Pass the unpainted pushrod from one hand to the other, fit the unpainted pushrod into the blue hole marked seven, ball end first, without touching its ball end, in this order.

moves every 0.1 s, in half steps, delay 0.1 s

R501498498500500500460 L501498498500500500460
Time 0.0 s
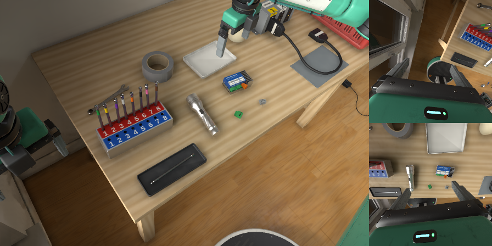C558 R546644409500600499570500571110e637608404 L442624296501600500570500571110e455581204

R497494493500500500460 L510502504500504500460
R491486487500500500460 L521510508500512500460
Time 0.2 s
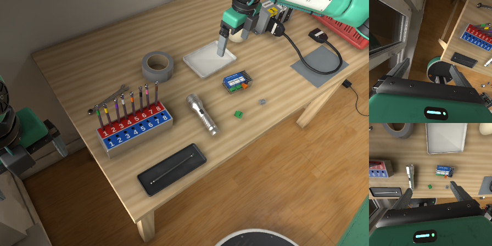C558 R545644409501600499570500571081e637608404 L443624297501600500571500570087e455581204

R477472476500498500460 L542522520500522500460
R463458462500498500468e455464500 L563534531500532500476
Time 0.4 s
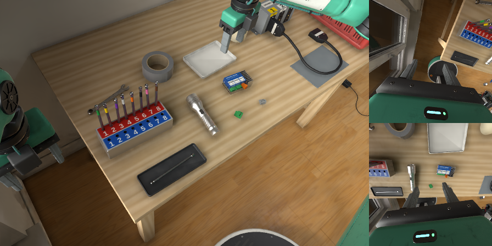C558 R544642407501600499570500571052e636608404 L445626298501600500575500567058e454581205

R452450453e449454498 L575542538500536500500
R448446448502498501500e442448494 L583546541502538501500
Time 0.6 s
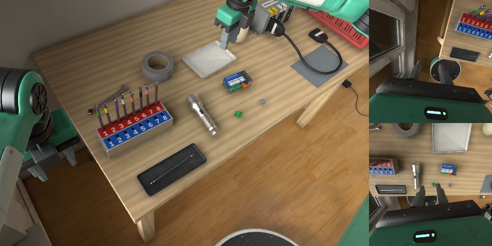C558 R538636401501600500570500572030e629602404 L455631303501600500585500553045e454583210

R446450444e440450490 L585548542500536500500e497512550
R444452443499498502500e437456488 L585550542500536500500e498512558
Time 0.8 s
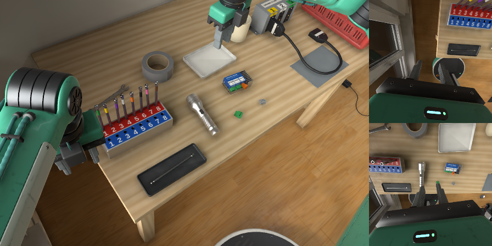C558 R533632397501600500569499572030e626599404 L462636307500600500590500544045e453584212

R441458443e435450482 L582550543500538500500e499514561
R442464442500498500500e435458480 L578552538500536500500e502520560
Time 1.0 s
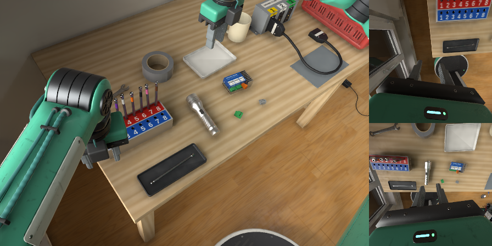C558 R527627391500600500569500573030e620593402 L471641312500600499595500531045e453584218

R441466441e430470476 L572550536500536500500e503522559
R440470438500498500500 L568550534501538498500e506522558
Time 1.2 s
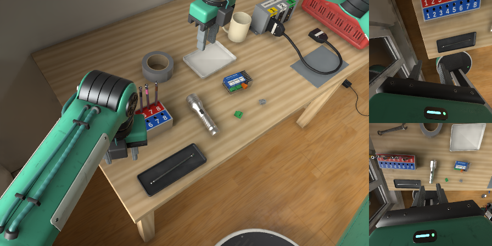C558 R519623383501600500568500573030e609587399 L480648317500600499599500514045e454588228

R437476439 L563548531501536498500
R437482439499498502500 L558546528502536501500
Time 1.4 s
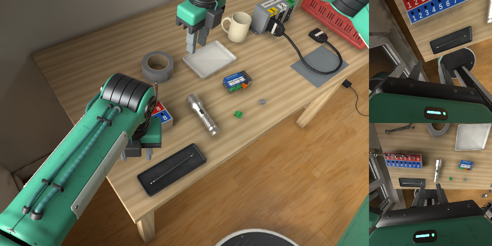C558 R512620376501600500568499574030e601585396 L487654321500600499600500500045e454590234

R444488443 L550544525502536501500
R455494452502498501500 L545544522500536500500
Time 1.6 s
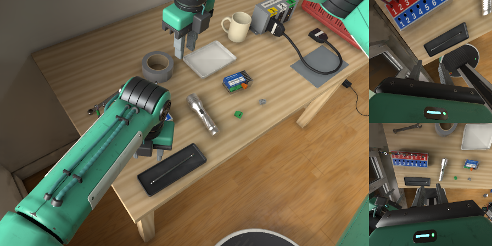C558 R505619370501600499567500574030e594584392 L493659324500600500599500486045e455592239

R468496465502498501500 L538542519500536500500
R479498477 L534542517500538500500
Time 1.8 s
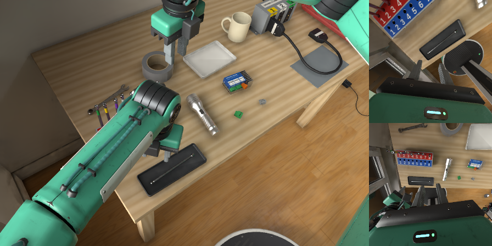C558 R501619366501600500567499575030e590583390 L497664326500600500596500473045e456595244

R491498487 L527538513500538500500
L522536510500536500500e506514520
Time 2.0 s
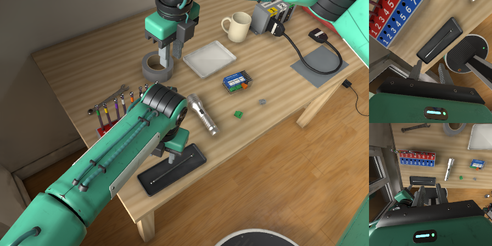C558 R500619364500600500567500575030e589583389 L499667328500600499593500462045e456597245

R501498498 L515532507502536501500
L510528504502536501500
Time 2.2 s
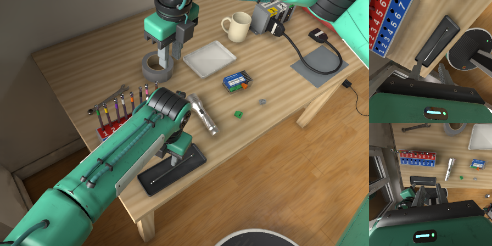C558 R500619364500600500567500575030e588583389 L501672329500600500585500447045e457599248

L504524500500536500500
L503520499500536500500
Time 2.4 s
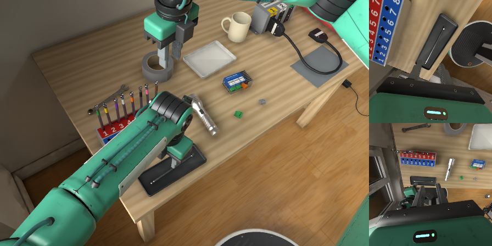C558 R500619364500600500567500575030e588583389 L502675329500600500576500436045e458601249

L503514499500532500500
L503508499500524500500
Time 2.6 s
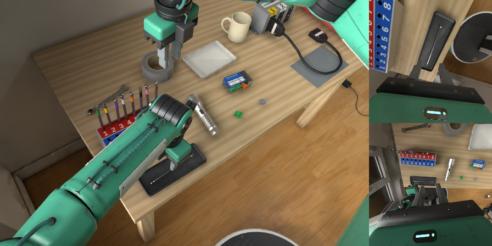C558 R500619364500600500567500575030e588583389 L502677329500600500568500426045e458602249

L501502498500514500500
L501500498500506500500
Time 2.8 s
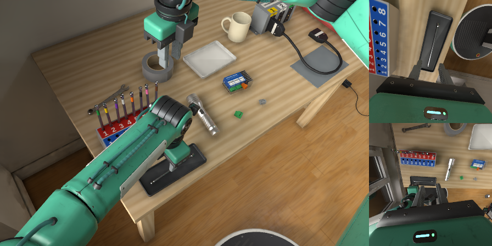C558 R500619364500600500567500575030e588583389 L502678329500600500564500423045e458602249

hold
hold
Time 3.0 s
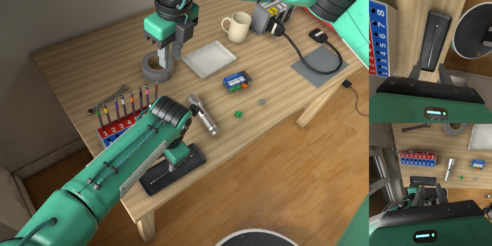C558 R500619364500600500567500575030e588583389 L502678329500600500563500422045e458602249

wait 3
R504496498 L504496498
hold
hold
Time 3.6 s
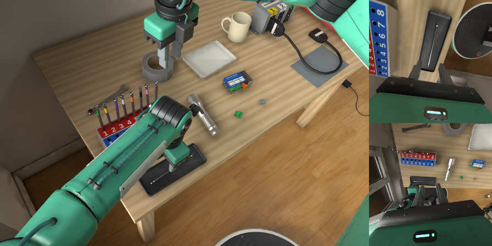C558 R500619364500600500567500575030e588583389 L502678329500600500563500422045e458602249

hold
R503498499 L510510504500500500479
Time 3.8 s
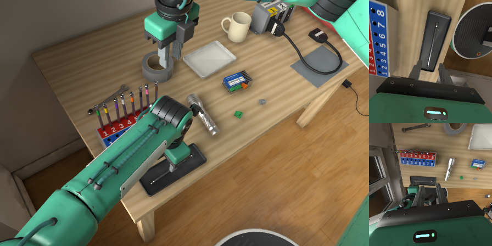C558 R500618364500600500567500575030e588583389 L502677329500600500563500422045e458602249

L520524510500502500500
L528540516
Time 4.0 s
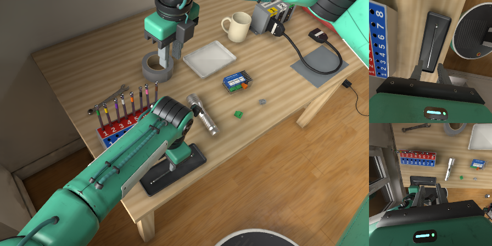C558 R500618364500600500567500575030e588583389 L504680330500600500562500422024e459604251

L531552518e517526537
L526558514500502500500
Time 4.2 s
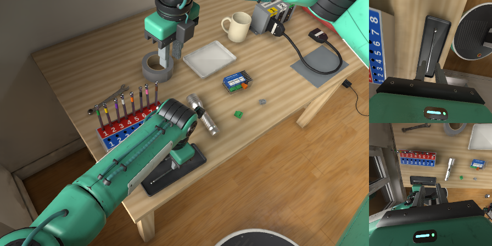C558 R500619364500600500567500575030e588583389 L507686332500600500562500422024e460607255

L515554510502502501500
L508544503
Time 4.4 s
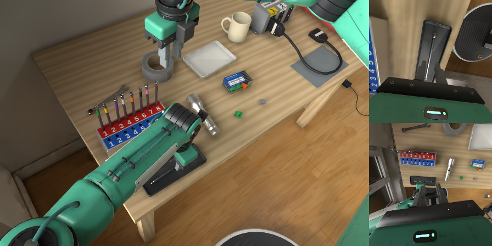C558 R500618364500600500567500575030e588583389 L509692333500600500561500421024e462610258

L503534499
L501524498
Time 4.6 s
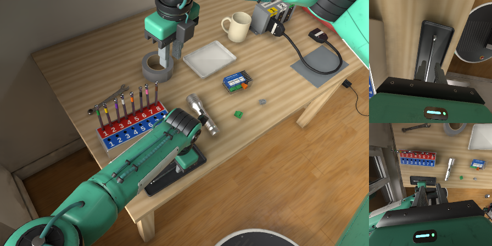C558 R500618364500600500567500575030e588583389 L509695334500600500561500421024e462611258

L501514498
L501504498
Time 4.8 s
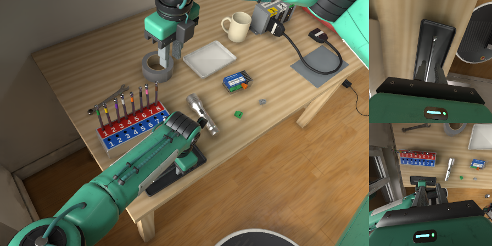C558 R500618364500600500567500575030e588583389 L509698334500600500561500421024e462613258

hold
hold
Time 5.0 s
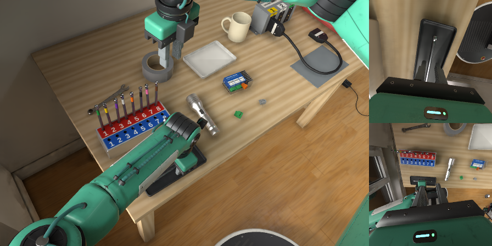C558 R500618364500600500567500575030e588583389 L509698333500600500561500421024e462614258

L501498498500500500476
hold
hold
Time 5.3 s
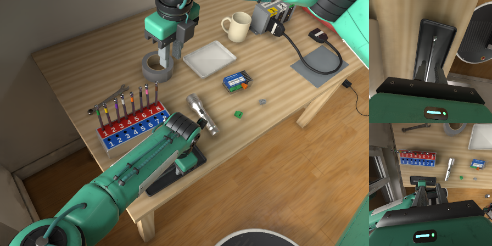C558 R500618364500600500567500575030e588583389 L509698333500600500561500421008e462614258

hold
hold
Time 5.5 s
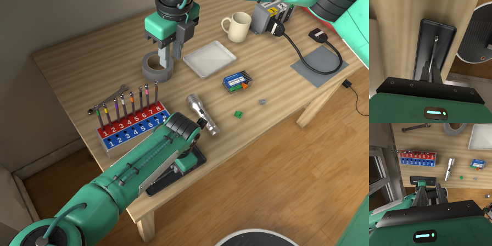C558 R500618364500600500567500575030e588583389 L509698333500600500561500421007e462614258

hold
L502490501
L502478501
L503464502504500493500
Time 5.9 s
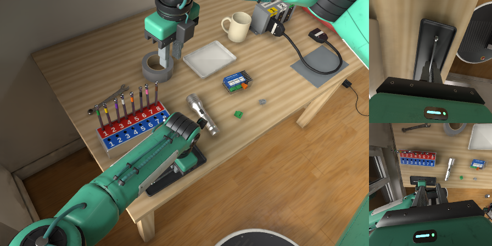C558 R500619364500600500567500575030e588583389 L509698334500600500561500421007e462613258

L505456503510500488500
L506452506517498480500
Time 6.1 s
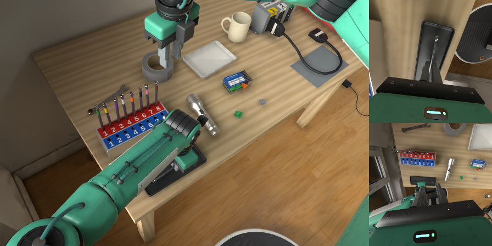C558 R500619364500600500567500575030e588583389 L509694334502600501561500421007e461612257

L505452510522498474500e480502449
L503452514524498470500e481506445
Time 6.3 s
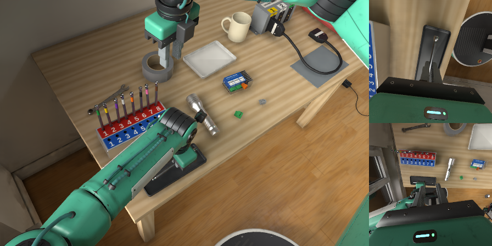C558 R500618364500600500567500575030e588583389 L510688335511599510562501422007e458612249

L501452517526498471500
L499456521526498471500
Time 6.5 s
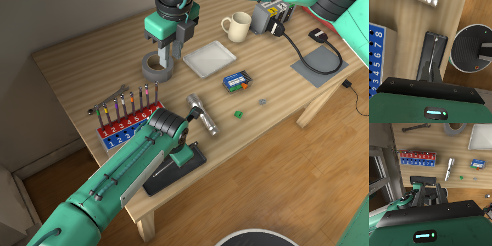C558 R500618364500600500567500575030e588583389 L510683337522596519563501422007e456613243

L499456523526498471500
L497456527524498473500
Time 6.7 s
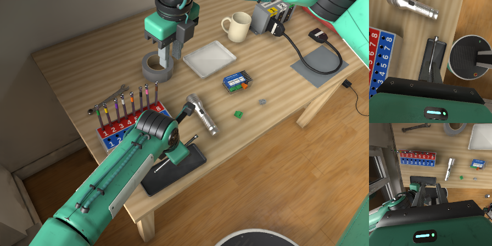C558 R500619364500600500567500575030e588583389 L510678339532591528564502423007e455615238

L496456528524498473500
L495458530524498470500
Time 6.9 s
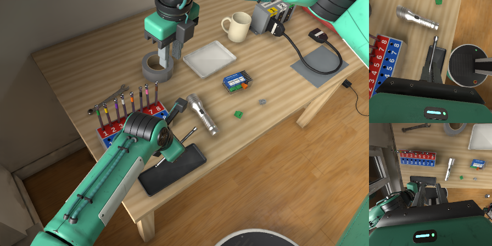C558 R500618364500600500567500575030e588583389 L509675342538586534564502423007e455617236

L492460531524498470500
L494458532526498471500
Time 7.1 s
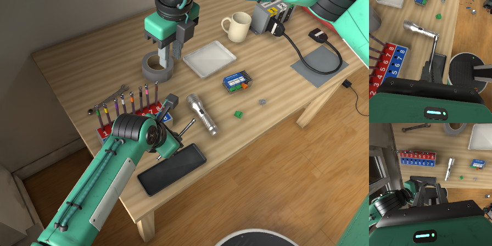C558 R500618364500600500567500575030e588583389 L508670345547578542565502424007e455620233

L494458532526498471500e508538488
L492458531526498471500
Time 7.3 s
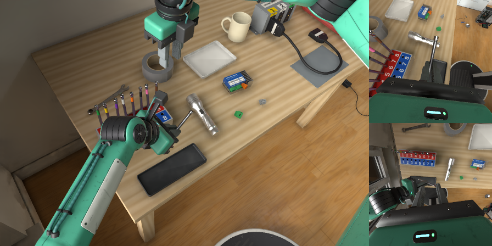C558 R500618364500600500567500575030e588583389 L507665349556565551566502425007e456626230

L492458531524498473500
L492458531524498473500
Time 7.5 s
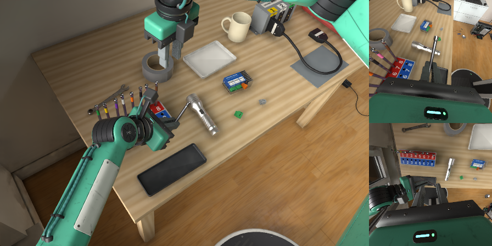C558 R500618364500600500567500575030e588583389 L506660353562554557567502426007e457631229

L492458531524496470500
L492458531524496470500
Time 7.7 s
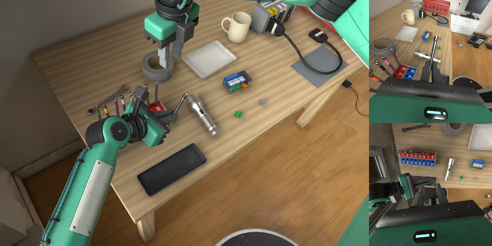C558 R500619364500600500567500575030e588583389 L504656356566542562568502426007e459637229

L491456530526498471500
L490458527526498471500
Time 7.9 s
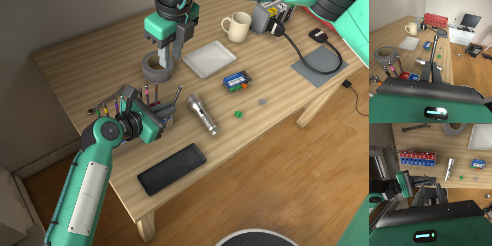C558 R500618364500600500567500575030e588583389 L503651360570528566569501427007e462643230

L493464522524498473500e531554518
L496474517520498477500
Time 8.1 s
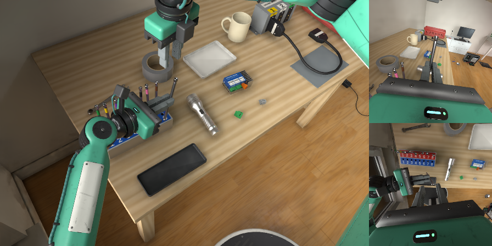C558 R500618364500600500567500575030e588583389 L502647362571514569569500428007e465649232

L499482509515498484500
L502490504
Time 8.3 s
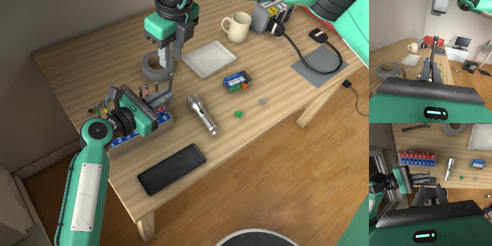C558 R500618364500600500567500575030e588583389 L501645364572504570570500428007e468653233

L503496499502500497500
hold
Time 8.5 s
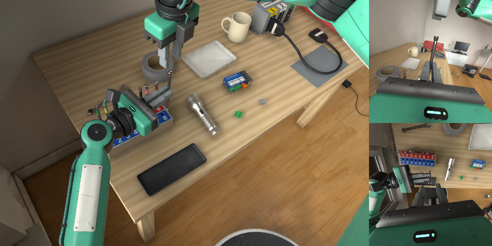C558 R500618364500600500567500575030e588583389 L501644364571501570570500429007e469654233

hold
R504512498
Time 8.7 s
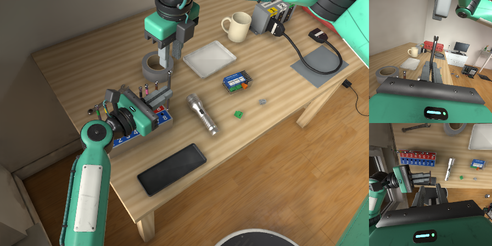C558 R500618364500600500567500575030e588583389 L501644364572500570570500428007e469654233

R503526495
R503542495
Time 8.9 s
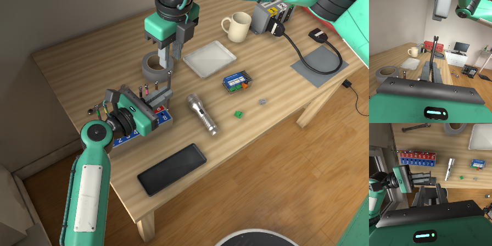C558 R500621364500600500567500575030e589585389 L501644364572500570570500428007e469654233

R503550495
R505546496
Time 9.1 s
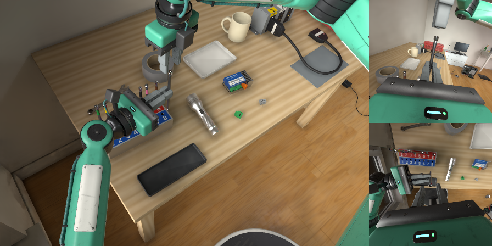C558 R500626363500600500567500575030e589588390 L501644364572501570570500428007e469654233

R504534498
R503524499
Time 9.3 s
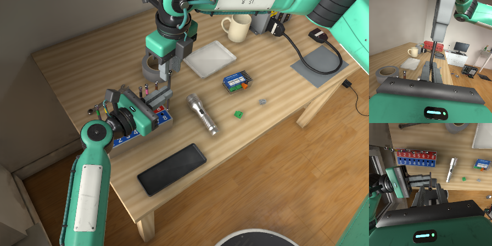C558 R500629363500600500567500575030e589589390 L501644364572501570570500428007e469654233

R503512499
R501504498
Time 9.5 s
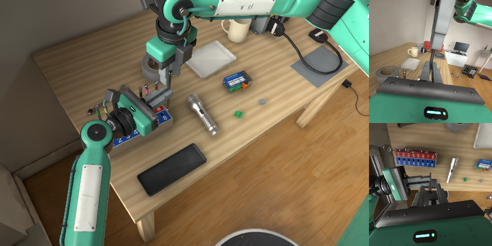C558 R500633363500600500567500575030e589591391 L501644364572501570570500428007e469654233

hold
hold
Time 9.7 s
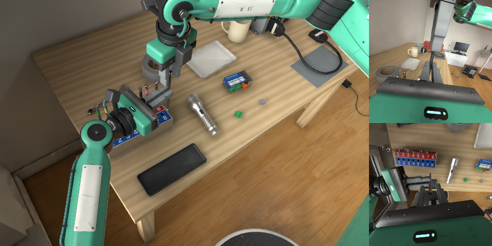C558 R500633363500600500567500575030e589591391 L501644364572501570570500428007e469654233

R503498499500498500470
hold
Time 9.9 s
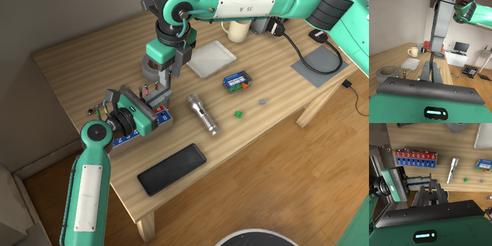C558 R500633363500600500567500575030e589591391 L501644364572501570570500428007e469654233

hold
hold
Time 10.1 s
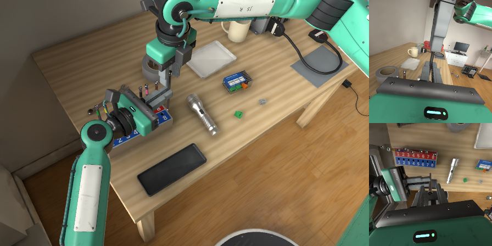C558 R500633363500600500566500575030e589591391 L501644364572501570570500428007e469654233

hold
hold
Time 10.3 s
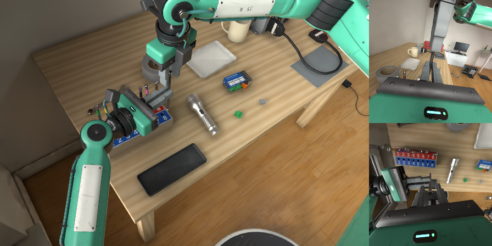C558 R500633363500600500566500575013e589591391 L501644364572501570570500428007e469654233

hold
hold
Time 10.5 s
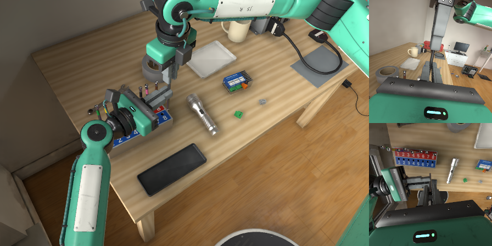C558 R500633363500600500566500575010e589591391 L501644364572501570570500428007e469654233

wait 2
L503498499500500500525
hold
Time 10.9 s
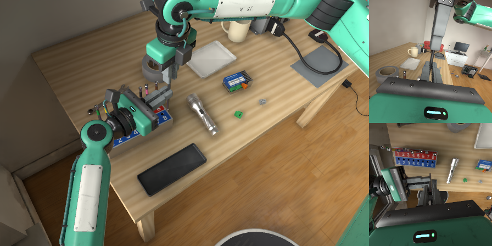C558 R500633363500600500566500575010e589591391 L501644364572501570570500428010e469654233

hold
hold
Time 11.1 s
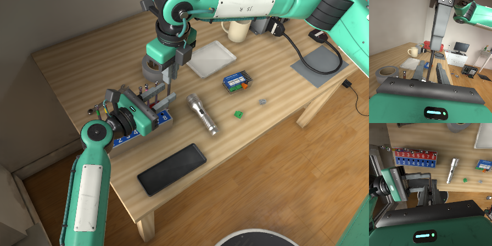C558 R500633363500600500566500575010e589591391 L501644364572501570570500428032e469654233

L492498490
L477496476
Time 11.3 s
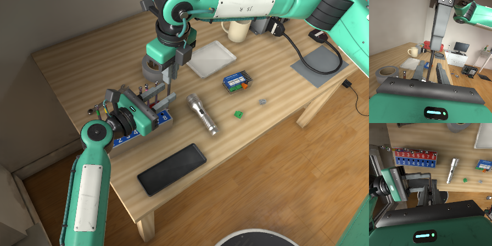C558 R500633363500600500566500575010e589591391 L500644364572501570570500428032e469654233

R498502499 L457496456e489492465
R493506503 L439496440e485488450
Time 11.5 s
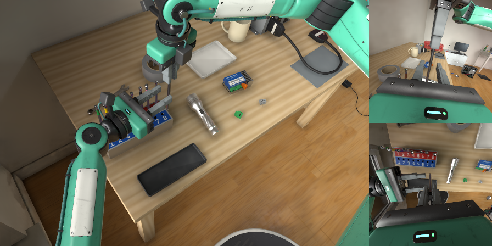C558 R500634363500600500566500575010e589591390 L496644359571501570570500429032e467653228

R482518513 L435498435
R472532522 L446498444
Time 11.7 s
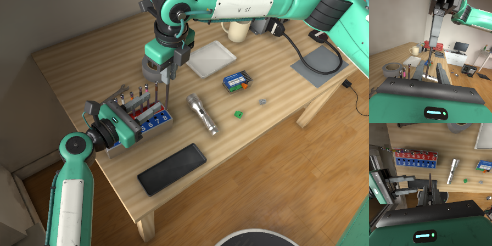C558 R499635364500600500566500575010e589591390 L490644354571501570570500429032e466652225

R469544526 L461498461
R474552522 L476498475
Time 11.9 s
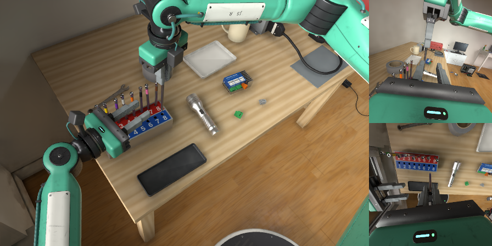C558 R494640367501600500566500575010e585594388 L484644347571501570570500429032e466652218

R481550514 L490498486
R490542508 L499498494
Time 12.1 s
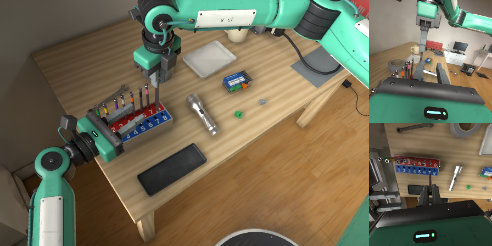C558 R492645369501600500566500575010e584596388 L482644346571501570570500429032e465652217

R498530503
R502520501
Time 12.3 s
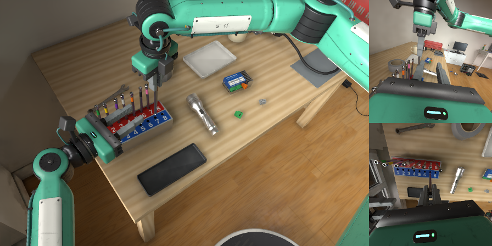C558 R491650369500600500566500575010e583599387 L482644346572500570570500428032e466652217

R503508499
R503502499
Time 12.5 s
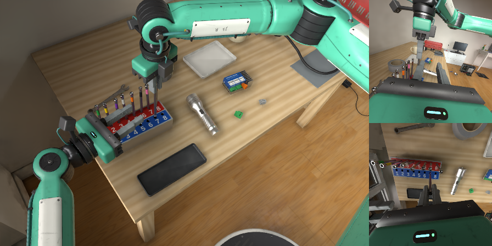C558 R491652370500600500566500575010e583600387 L482644346572500570570500428032e466652217

hold
hold
hold
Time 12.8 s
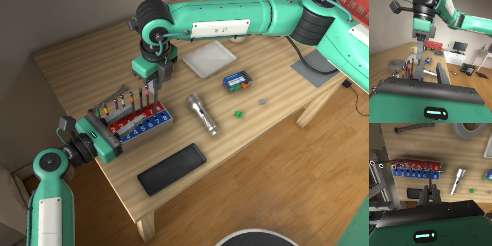C558 R491652370500600500566500575010e583600387 L482644346572500570570500428032e466652217

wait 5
R503502502
R502506504
R502508501
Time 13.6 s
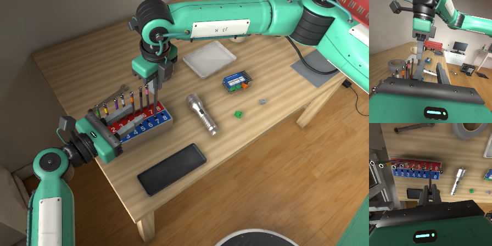C558 R491652370500600500566500575010e583600387 L482644346572500570570500428032e465652217

R503508499
R503508499
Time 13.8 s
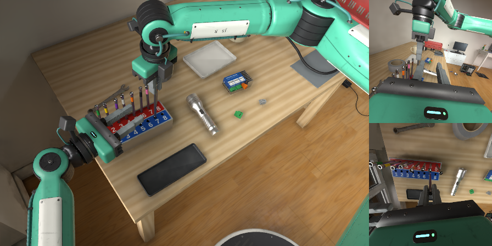C558 R491653370500600500566500575010e583601387 L482644346572500570570500428032e465652217

R503510499
R503510499
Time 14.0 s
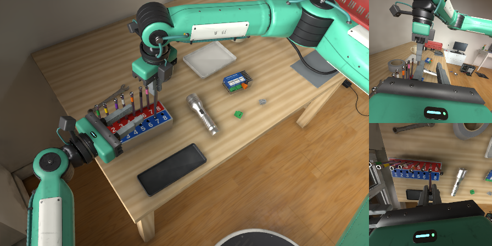C558 R491654370500600500566500575010e583601387 L482644346572500570570500428032e465652217

R503508499
R503508499
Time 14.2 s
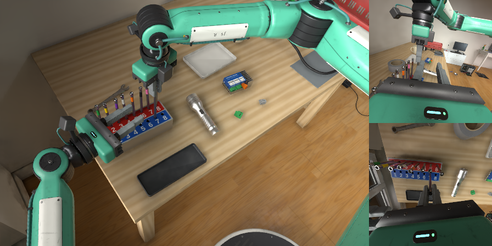C558 R491656370500600500566500575010e583602387 L482644346572500570570500428032e465652217

R503508499
R503508499
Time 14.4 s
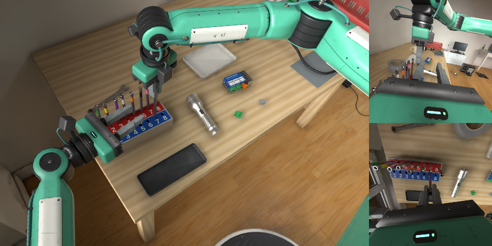C558 R491657370500600500566500575010e583603387 L482644346572500570570500428032e466652217

R503508499
R504510500
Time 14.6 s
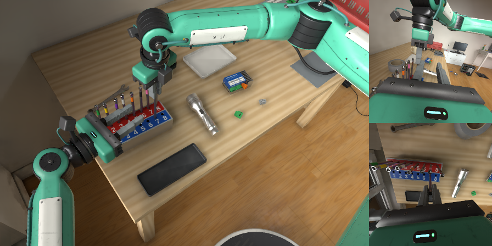C558 R491658370500600500566500575010e583603387 L482644346572500570570500428032e465652217

R504510500
R503510499
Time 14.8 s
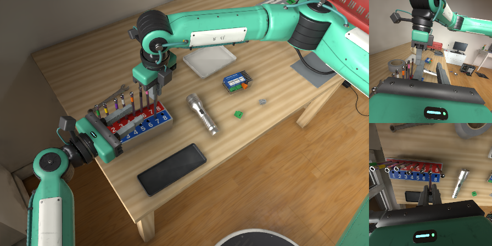C558 R491659370500600500566500575010e583604387 L482644346572500570570500428032e465652217

R503510499
R503508499
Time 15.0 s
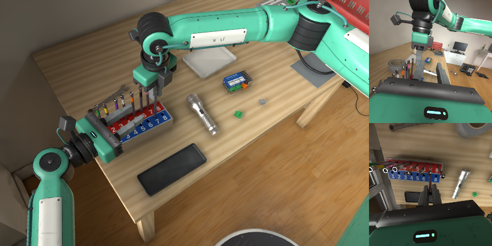C558 R491661370500600500566500575010e583605387 L482644346572500570570500428032e465652217

R503508499
R503508499
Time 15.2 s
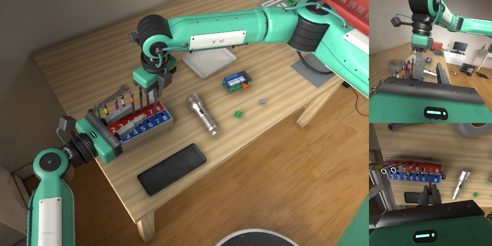C558 R491662370500600500566500575010e583605387 L482644346572500570570500428032e465652217

R503508499
R503508499
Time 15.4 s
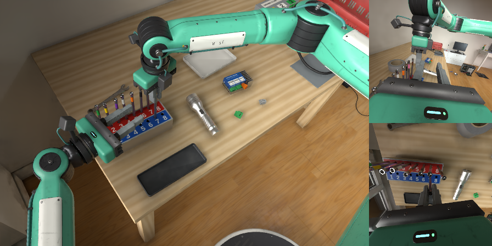C558 R491663370500600500566500575010e583606387 L482644346572500570570500428032e465652217

R503510499
R503510499
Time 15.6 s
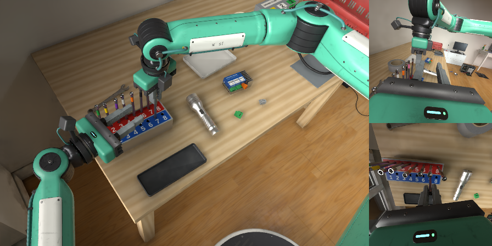C558 R491664370500600500566500575010e583606387 L482644346572500570570500428032e465652217

R503510499
R503498499
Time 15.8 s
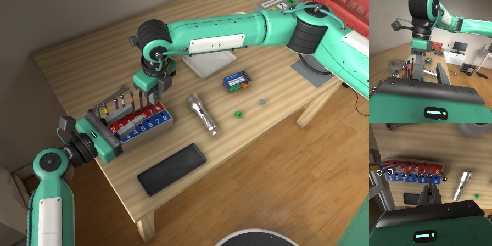C558 R491665370500600500566500575010e583607387 L482644346572500570570500428032e466652217

hold
hold
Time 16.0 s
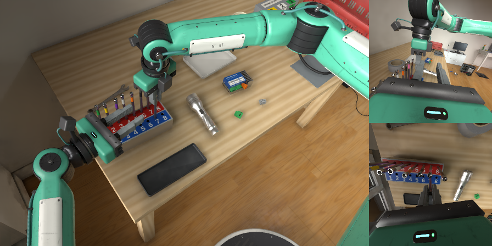C558 R491665370500600500566500575010e583607387 L482644346572500570570500428032e466652217

hold
hold
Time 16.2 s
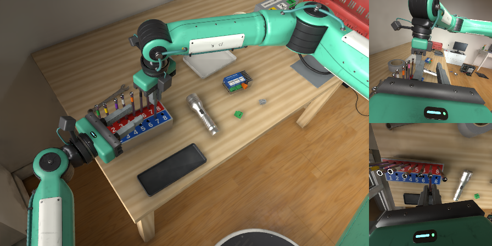C558 R491665370500600500566500575010e583607387 L482644346572500570570500428032e465652217

hold
R503498499500500500517
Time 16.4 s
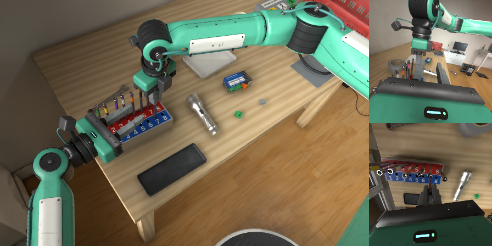C558 R491665370500600500566500575010e583607387 L482644346572500570570500428032e466652217

hold
hold
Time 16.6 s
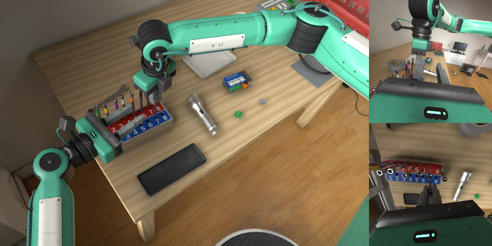C558 R491665370500600500566500575027e583607387 L482644346572500570570500428032e466652217

hold
R503496499
R503486499
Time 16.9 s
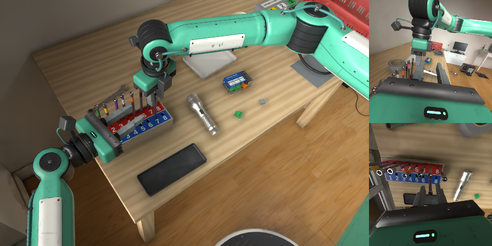C558 R491665370500600500566500575027e583607387 L482644346572500570570500428032e466652217

R503472499
R503448502
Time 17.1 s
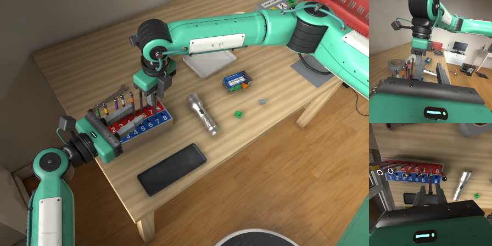C558 R491663370500600500566500575027e583605387 L482644346572500570570500428032e465652217

R503426502
R503412499
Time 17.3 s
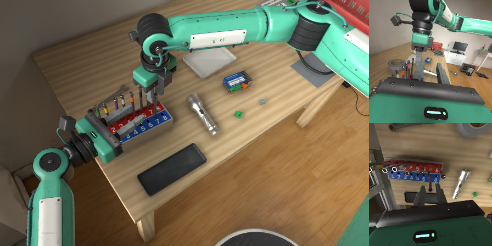C558 R491656370500600500566500575027e583601388 L482644346572500570570500428032e465652217

R503410499
R503422499
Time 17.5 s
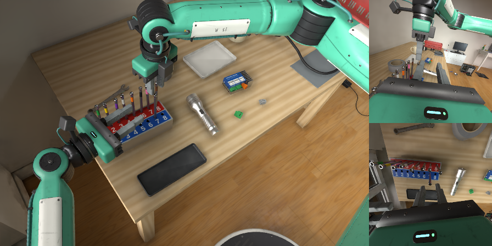C558 R491649370500600500566500575027e583599387 L482644346572500570570500428032e465652217

R503440499
R503458499
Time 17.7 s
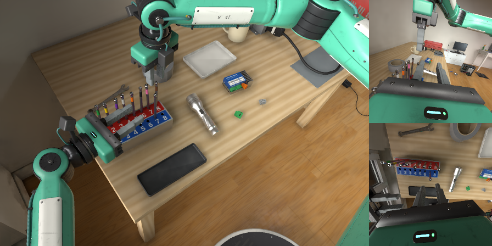C558 R491639370500600500566500575027e583593387 L482644346572500570570500428032e466652217

R503474499
R503488499
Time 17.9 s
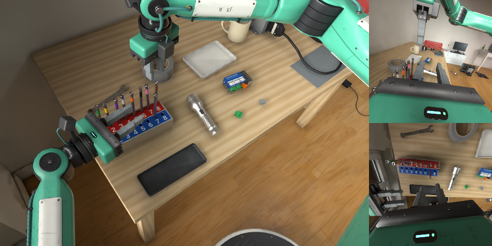C558 R491635370500600500566500575027e583592386 L482644346572500570570500428032e466652217

hold
hold
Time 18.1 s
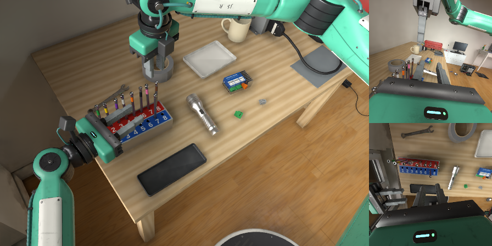C558 R491635370500600500566500575027e583591386 L482644346572500570570500428032e466652217

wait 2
R504500500
hold
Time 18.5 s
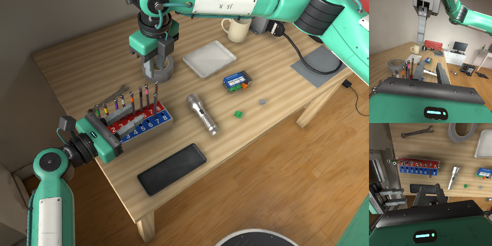C558 R491635370500600500566500575027e583591386 L482644346572500570570500428032e466652217

hold
hold
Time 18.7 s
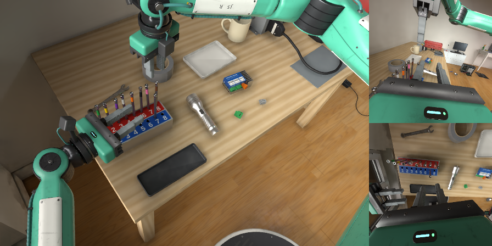C558 R491635370500600500566500575027e583591387 L482644346572500570570500428032e466652217

hold
hold
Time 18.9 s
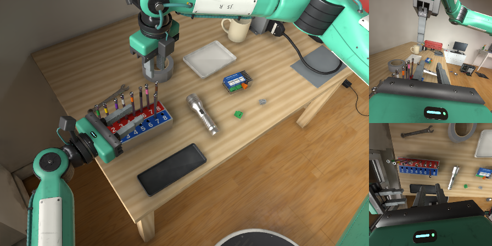C558 R491635370500600500566500575027e583591387 L482644346572500570570500428032e466652217

hold
hold
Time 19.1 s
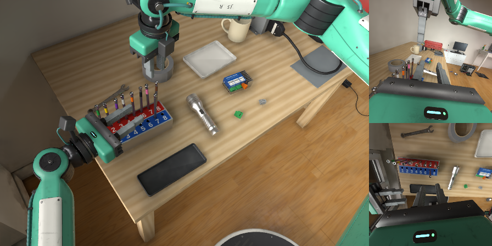C558 R491635370500600500566500575027e583591387 L482644346572500570570500428032e466652217

hold
hold
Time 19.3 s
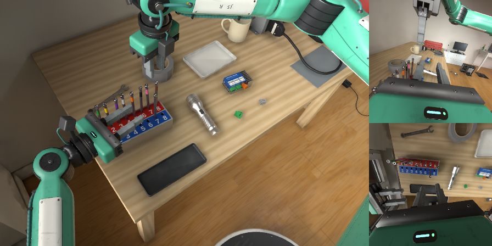C558 R491635370500600500566500575027e583591387 L482644346572500570570500428032e466652217

done
